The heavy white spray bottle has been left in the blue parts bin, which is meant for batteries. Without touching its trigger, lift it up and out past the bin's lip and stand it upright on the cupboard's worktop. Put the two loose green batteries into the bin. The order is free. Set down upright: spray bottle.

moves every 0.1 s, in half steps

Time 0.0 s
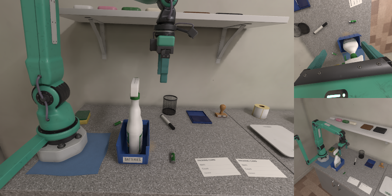C522 R518530369500600500500500400110

R500500500500500500496
R495498498500490500500
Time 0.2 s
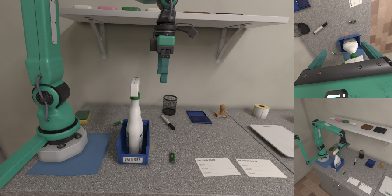C522 R518530369500600500500500400110

R488496496500476500487
R477494490500454500500
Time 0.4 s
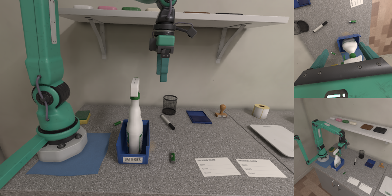C522 R517529369500600500507500400097

R467490487500432500492
R457488483500414500500
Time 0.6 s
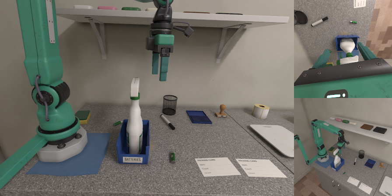C522 R514528368500600500525500403089

R454486482500404500491
R451486481500400500500
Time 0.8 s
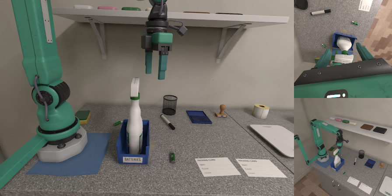C522 R510527366500600500550500413080

R451486481500400500491
R450488481500400500500
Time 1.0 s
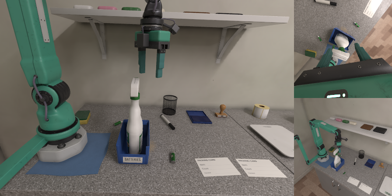C522 R506526365500600500571500430071

R450488481500398500492
R451492481500400500500
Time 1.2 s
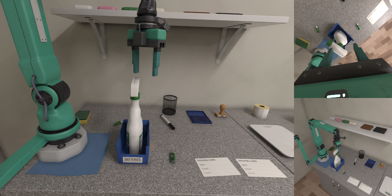C522 R502525363500600500588500452063

R452496482500402500497
R459504484500414500500
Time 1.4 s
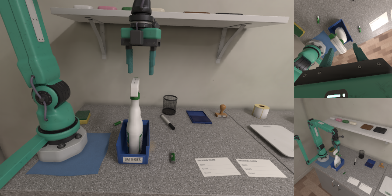C522 R499525362500600500597500477060

R467512487501432502500
R479514491500456500500
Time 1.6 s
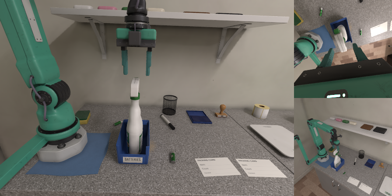C522 R496526361500600500600500495060

R488510496500476500500
R495504498500490500500
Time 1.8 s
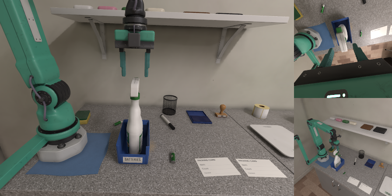C522 R495527360500600500600500501060

hold
hold
hold
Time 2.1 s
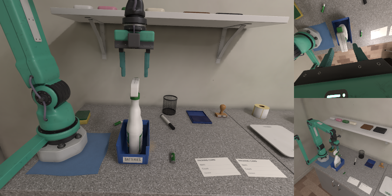C522 R495527360500600500600500502060

R500524500
R500546500
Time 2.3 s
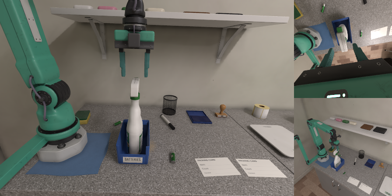C522 R495527360500600500600500502060

R500564500
R500566500
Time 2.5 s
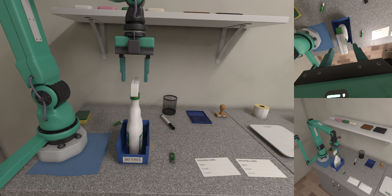C522 R495532360500600500600500502060

R500556500
R500542500
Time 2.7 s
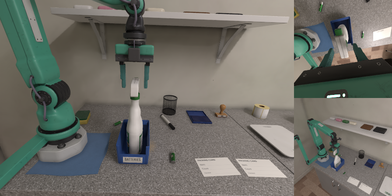C522 R495537360500600500600500502060

R500526500
hold
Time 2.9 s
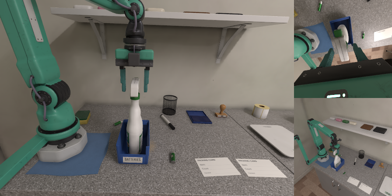C522 R495540360500600500600500502060

hold
R500500500500500500460
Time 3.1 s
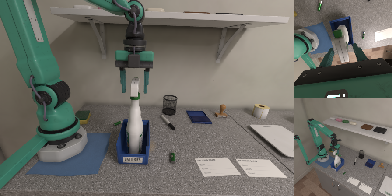C522 R495541360500600500600500502060

R500500500500500500460
R500500500500500500460
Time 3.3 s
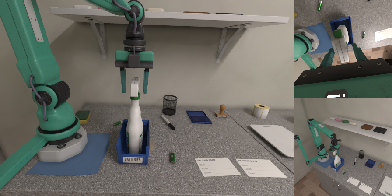C522 R495541360500600500600500502047

R500500500500500500460
R500500500500500500474
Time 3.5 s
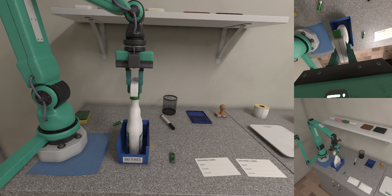C522 R495541360500600500600500502024

hold
R500498500
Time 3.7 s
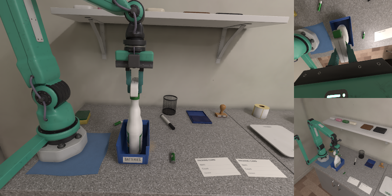C522 R495541360500600500600500502024

R500482500
R500462500
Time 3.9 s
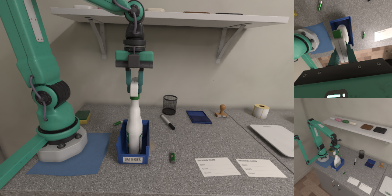C522 R495540360500600500600500502024

R500430500
R503404501
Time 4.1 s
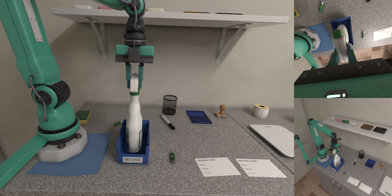C522 R495535360499600500600501502024

R510376503
R524368506
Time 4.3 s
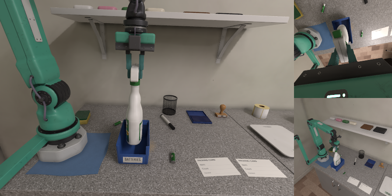C522 R496526361499600500600501502024

R558392516
R592432530
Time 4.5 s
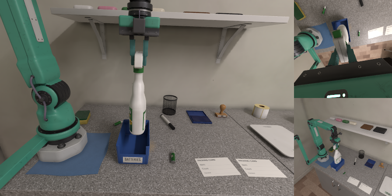C522 R500517362499600500600501502024

R614478547
R618512563
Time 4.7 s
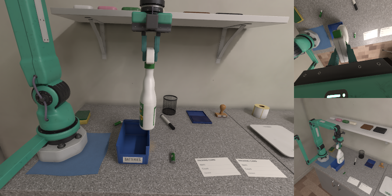C522 R509515365500600500600500502024

R604544577
R585564584
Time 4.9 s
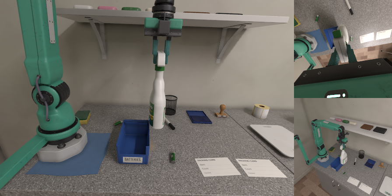C522 R517519371500600500600500502024

R560576580
R540576568
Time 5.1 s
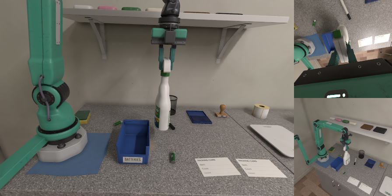C522 R522525378500600500600500502024

R520568546
R510554526
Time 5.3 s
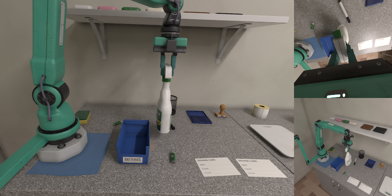C522 R524531382500600500600500502024

R504532509
hold
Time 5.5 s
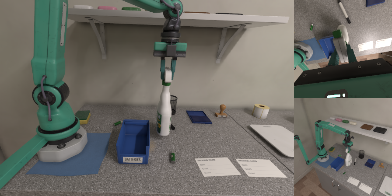C522 R524534382500600500600500502024

R500502500
hold
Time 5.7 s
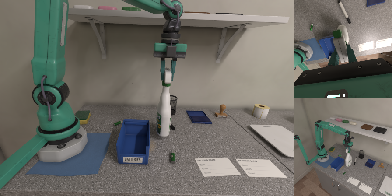C522 R524535382500600500600500502024

hold
hold
R500510500
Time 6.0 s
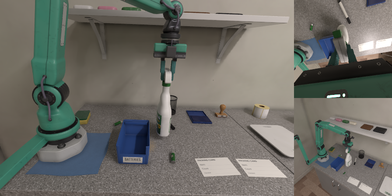C522 R524535382500600500600500502024

R500524500
R500532500
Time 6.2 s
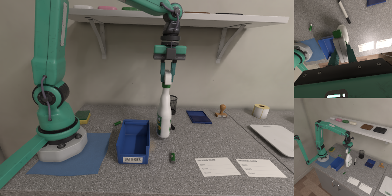C522 R524537382500600500600500502024

R498530501
R500522500
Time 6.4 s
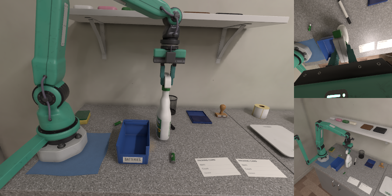C522 R524540382500600500600500502024

R500520500500500500531
R500510500
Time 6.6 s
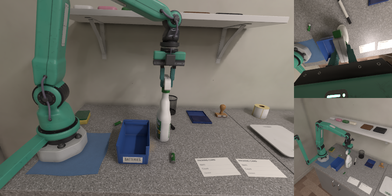C522 R524542382500600500600500502025

R500502500
hold
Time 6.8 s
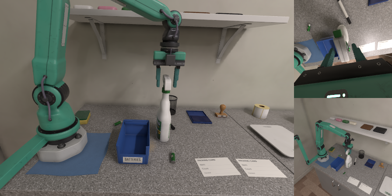C522 R524541382500600500600500502055

hold
hold
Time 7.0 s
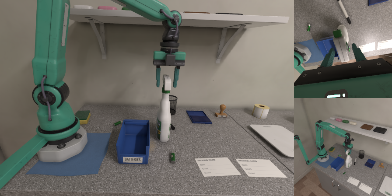C522 R524541382500600500600500502055

hold
hold
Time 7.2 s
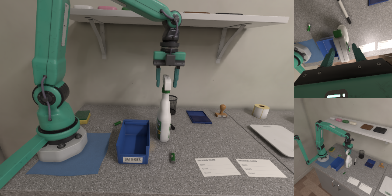C522 R524541382500600500600500502055

hold
R500476500
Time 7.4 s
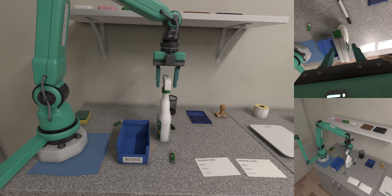C522 R524541382500600500600500502055

R499450498
R498418484
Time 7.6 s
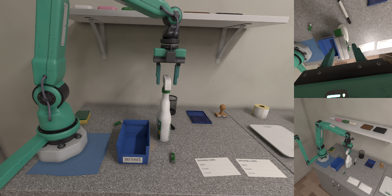C522 R524537382500600500600500502055

R495408465500504500494
R493440428500510500500
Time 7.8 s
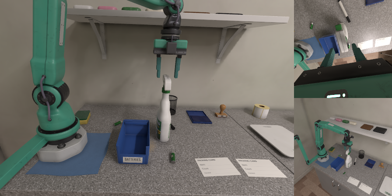C522 R524530379500600500600500501050

R490490399500514500490
R492544383500516500500
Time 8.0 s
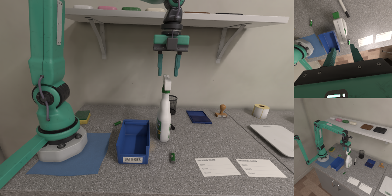C522 R523529371500600500600500497045

R497580385500514500500
R505606399500514500500
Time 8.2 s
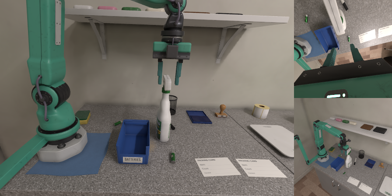C522 R523536362500600500600500493045

R512624416500512500496
R517636435
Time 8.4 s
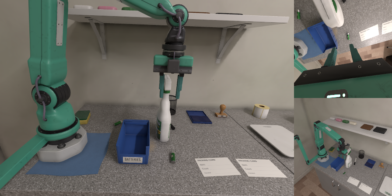C522 R524545355500600500599500490041

R521642449500508500500
R524644463
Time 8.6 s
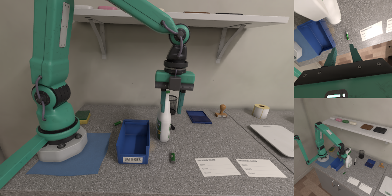C522 R526557351500600500599500488041

R525646471500504500500
R524644480500504500500
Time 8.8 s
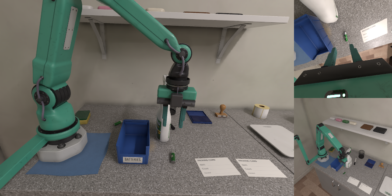C522 R528568349500600500599500487041

R523640487
R518618491
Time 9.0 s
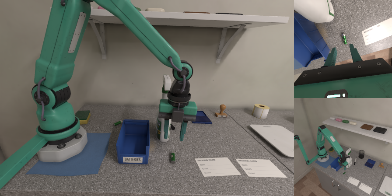C522 R530579348500600500599500486041

R511590496
R506556498
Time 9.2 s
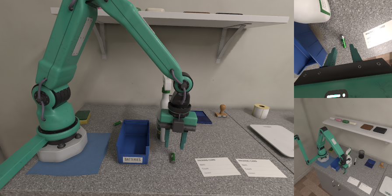C522 R531586348500600500599500486041

hold
hold
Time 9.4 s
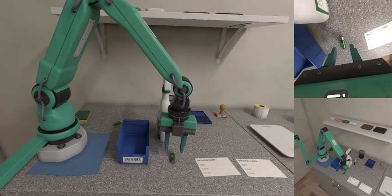C522 R531588348500600500599500486041

hold
hold
R501516502500498500500
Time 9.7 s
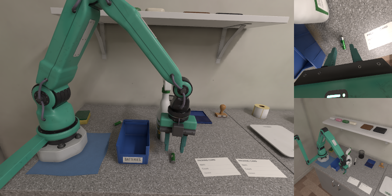C522 R531589348500600500599500486041

R500532504500496500500
R500546504
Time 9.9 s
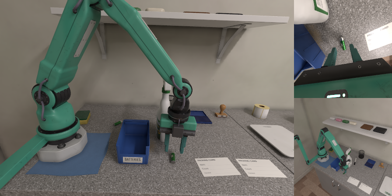C522 R531590348500600500599500486041

R500548504500496500500
R501542502
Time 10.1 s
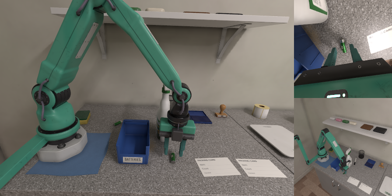C522 R531594348500600500599500487041

R501532502
R500520500
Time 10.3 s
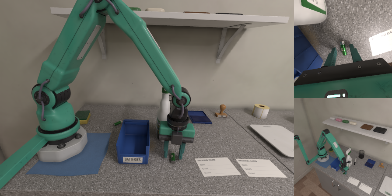C522 R531597348500600500599500488041

hold
hold
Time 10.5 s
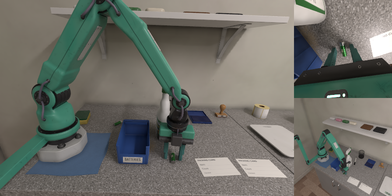C522 R531598348500600500599500488041

R500500500500500500460
R500500500
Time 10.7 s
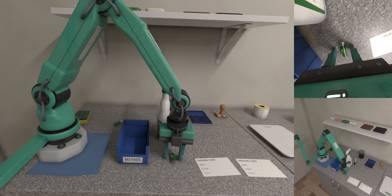C522 R531599348500600500599500488041

hold
hold
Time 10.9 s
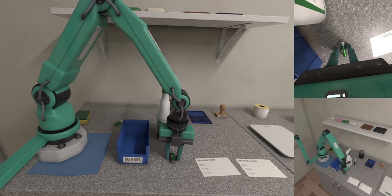C522 R531599348500600500599500488018

hold
hold
R500496500
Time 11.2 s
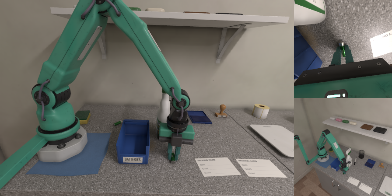C522 R531599348500600500599500488013

R500478500
R500454500
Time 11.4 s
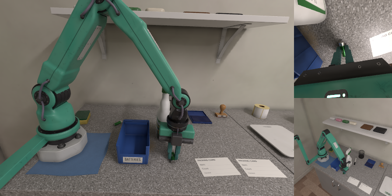C522 R531597348500600500599500488013

R494420500
R481396501
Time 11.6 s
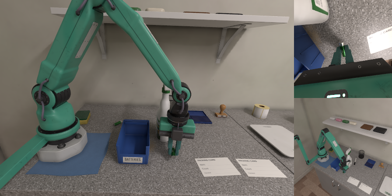C522 R530591348500600500599500488013

R451392507
R418404511
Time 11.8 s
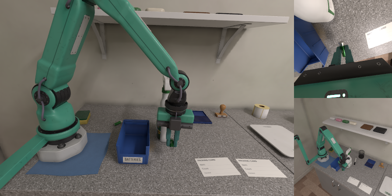C522 R527582349500600500599500488013

R389428514
R373448516
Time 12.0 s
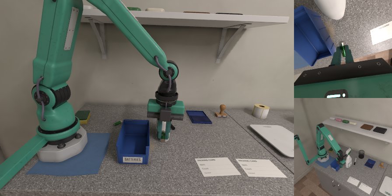C522 R518576350501600500599499488013

R367466516
R370476515
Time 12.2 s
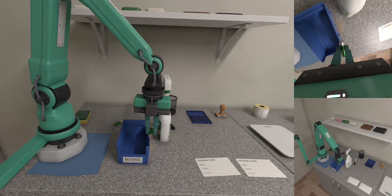C522 R507573351501600500599499488013

R395494512
R424510509
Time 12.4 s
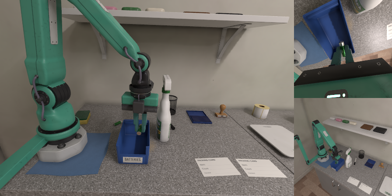C522 R499573352500600500599500488013

R457514504
hold
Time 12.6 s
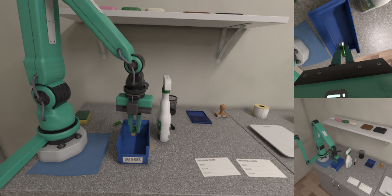C522 R495574353500600500599500488013

R494504500
hold
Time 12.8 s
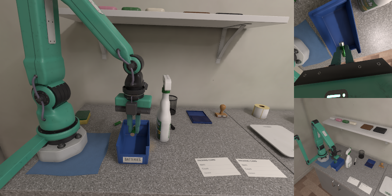C522 R495574353500600500599500488013

hold
hold
R500528500
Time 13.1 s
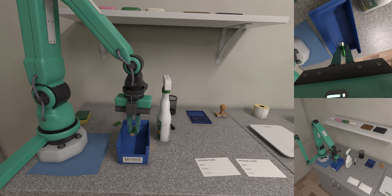C522 R495574353500600500599500488013

R500558500
R498582501
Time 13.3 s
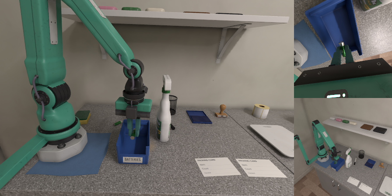C522 R495579353500600500599500488013

R500590500
R500586500
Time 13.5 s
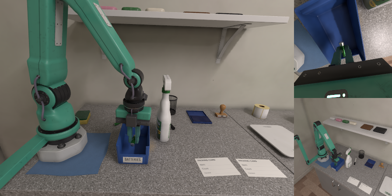C522 R495587353500600500599500488013

R500578500
R500562500
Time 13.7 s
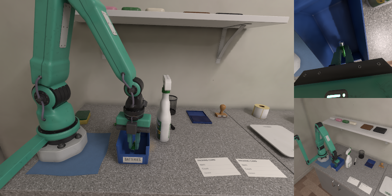C522 R495593353500600500599500488013

R500544500
R500528500
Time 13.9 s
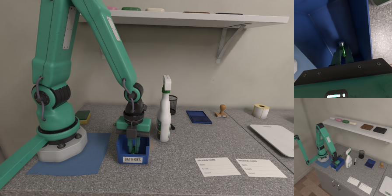C522 R495596353500600500599500488013

R500514500500500500519
hold
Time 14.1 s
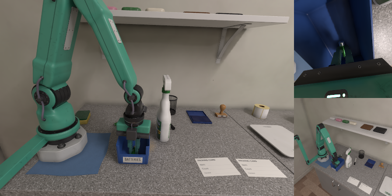C522 R495597353500600500599500488019

hold
R500498500
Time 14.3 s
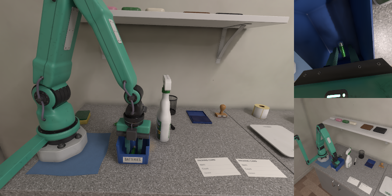C522 R495597353500600500599500488032

hold
hold
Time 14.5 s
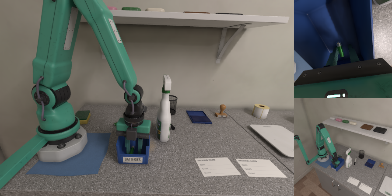C522 R495597353500600500599500488032

hold
hold
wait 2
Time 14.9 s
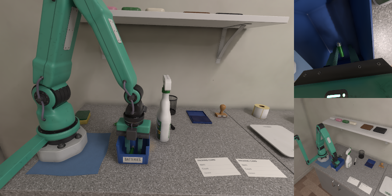C522 R495597353500600500599500488032

R500478500
R499450503
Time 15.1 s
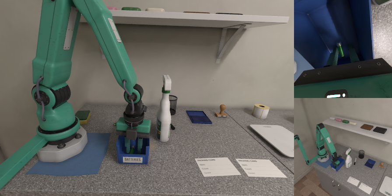C522 R495596353500600500599500488032

R497414508500502500500
R490390519500508500503
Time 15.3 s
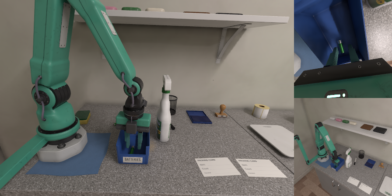C522 R495589353500600500599500488032

R476390548501518502500
R461408580500530504500
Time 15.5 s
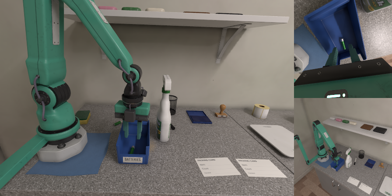C522 R493580357500600500599500483035

R446440608499540507500
R437468624497546508500
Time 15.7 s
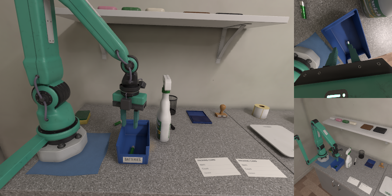C522 R489575365498600500596502472035

R434486632495548509500
R433496634494550507504
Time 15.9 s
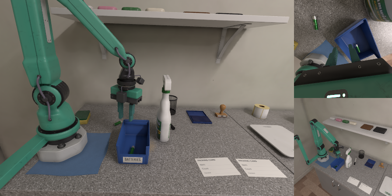C522 R484574376496600499592503460039

R432504632491550506500
R433514630491550504500
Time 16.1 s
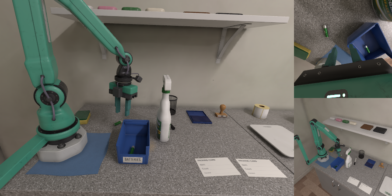C522 R479574387494600497585503448039

R442542614490544502500
R455570591492536501500
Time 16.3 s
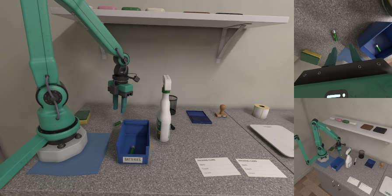C522 R474577396493600495578502438039

R472582559494524500500
R484576530
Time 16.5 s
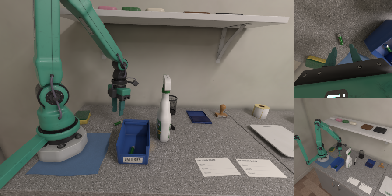C522 R471583401493600494574501433039

R494552511
hold
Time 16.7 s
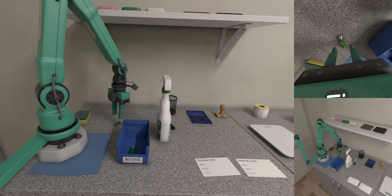C522 R471588402493599493573501432039

hold
R502504499
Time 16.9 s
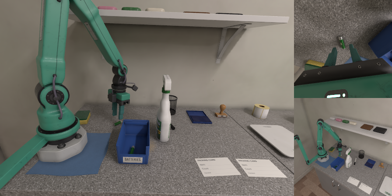C522 R471588402493600493573501432039

hold
hold
R498516501500496500500
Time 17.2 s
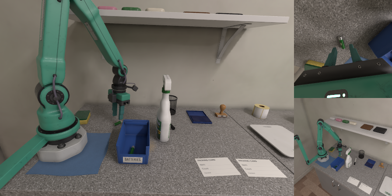C522 R471588402493600493573501432039

R497534503500492500500
R494546502500490500500
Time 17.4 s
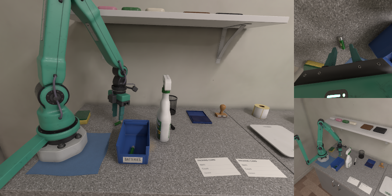C522 R471590402493600493574501433039

R497548503500492500500
R498540501500494500500
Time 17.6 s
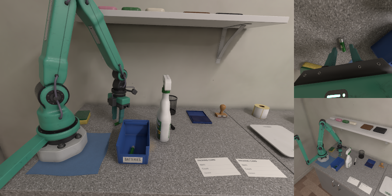C522 R470594402493600493576501435039

R500532500
R500520500
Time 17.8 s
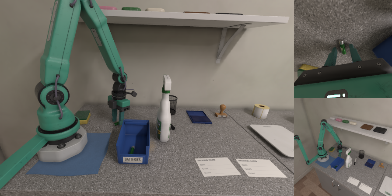C522 R470597402493600493577501436039

hold
hold
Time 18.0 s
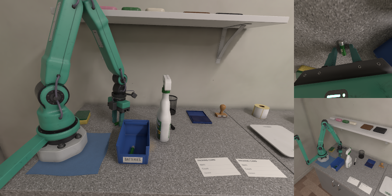C522 R470598402493600493577501436039

R500500500500500500461
R500500500
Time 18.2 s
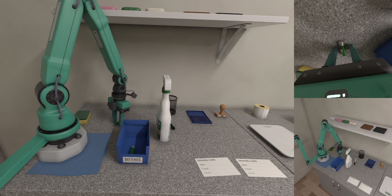C522 R470598402493600493577501436039

hold
hold
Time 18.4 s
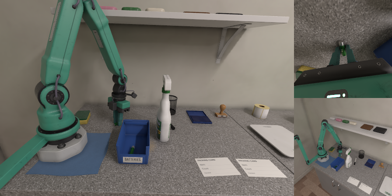C522 R470598402493600493577501436014

hold
hold
R500496500
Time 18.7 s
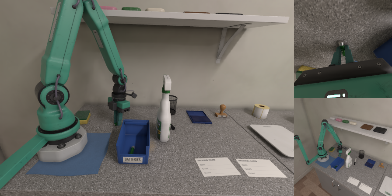C522 R470598402493600493577501436013

R500480500
R500458500
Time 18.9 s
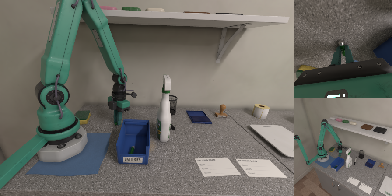C522 R470597402493600493577501436013

R503428497
R508404488502500499500
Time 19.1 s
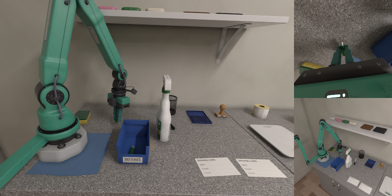C522 R470591402493600493577501436013

R523398467504500499500
R539406441506500498500
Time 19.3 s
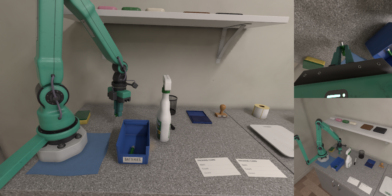C522 R472583400494600495577502436013

R556428418506500498500
R565450403507500497500
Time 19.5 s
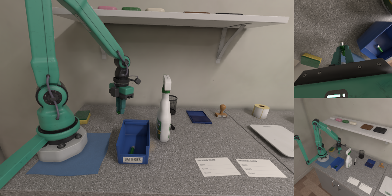C522 R477577393494600496577502436013

R571466397507500495500
R572474394506500493500
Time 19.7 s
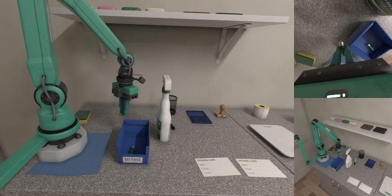C522 R483575384495600498577502436013

R573480396503500492500
R569486402503500492500
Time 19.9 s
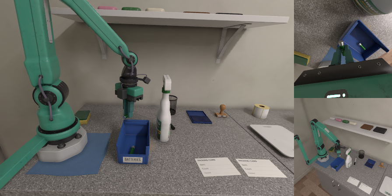C522 R488573376497600499577502436013

R556500420
R540514443500500496500
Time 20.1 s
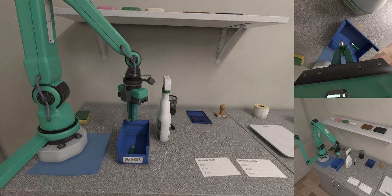C522 R493572370499600500577501436013

R523516467
R511512485
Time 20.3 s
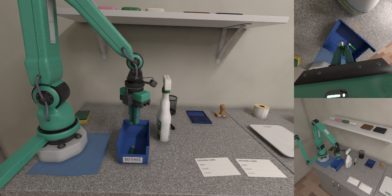C522 R494574367500600500577500436013

hold
hold
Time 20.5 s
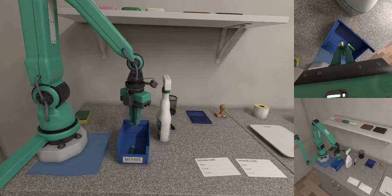C522 R495574367500600500577500436013

hold
R500528500
R500556500
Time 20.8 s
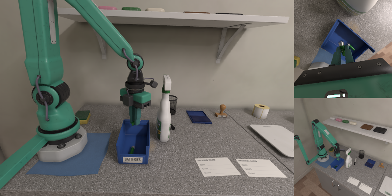C522 R495575367500600500577500436013

R500580500
R500588500
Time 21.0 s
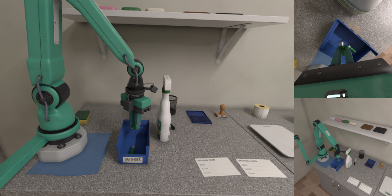C522 R495581367500600500577500436013

R498584501
R498576501
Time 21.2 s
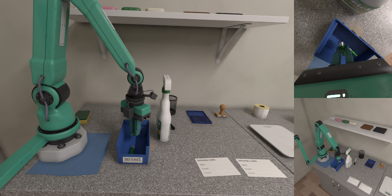C522 R495588367500600500577500436013

R500562500
R500546500
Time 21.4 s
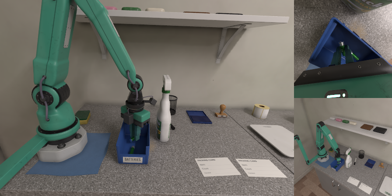C522 R495593367500600500577500436013

R500528500
hold
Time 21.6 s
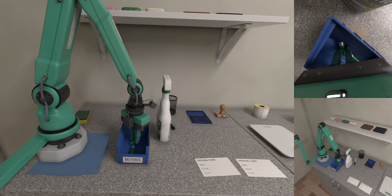C522 R495596367500600500577500436013

hold
hold
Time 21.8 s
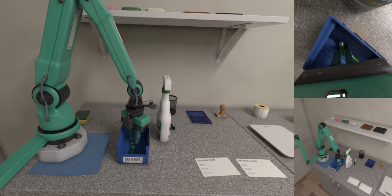C522 R495597367500600500577500436013

hold
R500500500500500500519
hold
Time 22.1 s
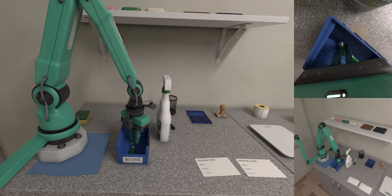C522 R495597367500600500577500436021

hold
hold
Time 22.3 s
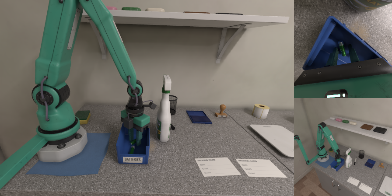C522 R495597367500600500577500436032

R500490500
R500470500
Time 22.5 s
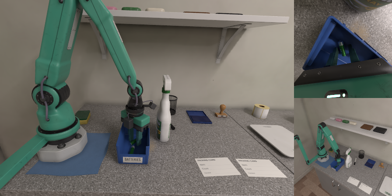C522 R495597367500600500577500436032

R500440500
R502410499
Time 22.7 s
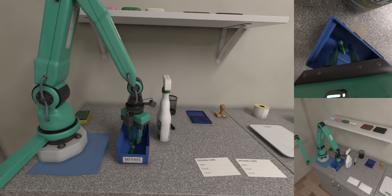C522 R495593367500600500577500436032

R500388500500500500508
R500374500
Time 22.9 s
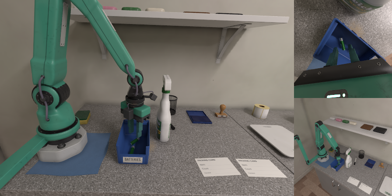C522 R495585367500600500577500436032

R500370500500500500528
R500370500
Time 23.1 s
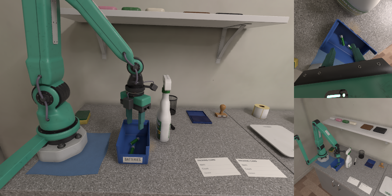C522 R495575367500600500577500436059

R500386500500500500510
R498408501
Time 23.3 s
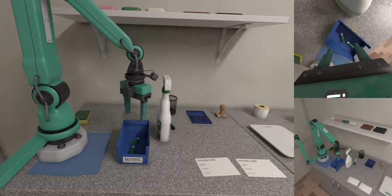C522 R495565367500600500577500436069

R498438501
R500466500
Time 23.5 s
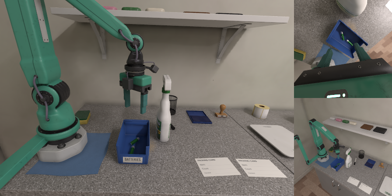C522 R495559367500600500577500436069

hold
R500496500
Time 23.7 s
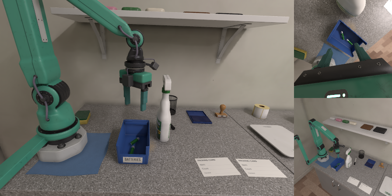C522 R495557367500600500577500436069

hold
hold
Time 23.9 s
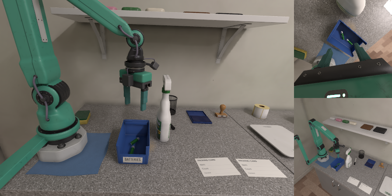C522 R495557367500600500577500436069

hold
hold
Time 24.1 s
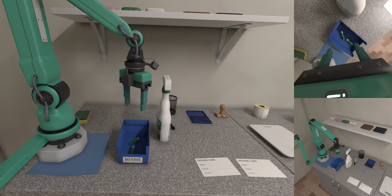C522 R495557367500600500577500436069

hold
hold
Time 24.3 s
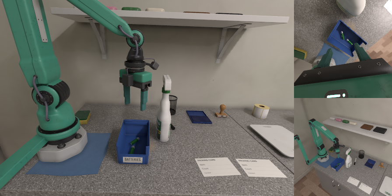C522 R495557367500600500577500436069

hold
hold
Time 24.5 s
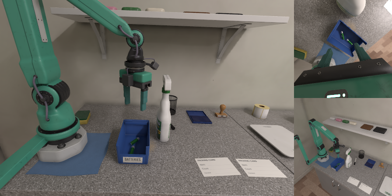C522 R495557367500600500577500436069

done
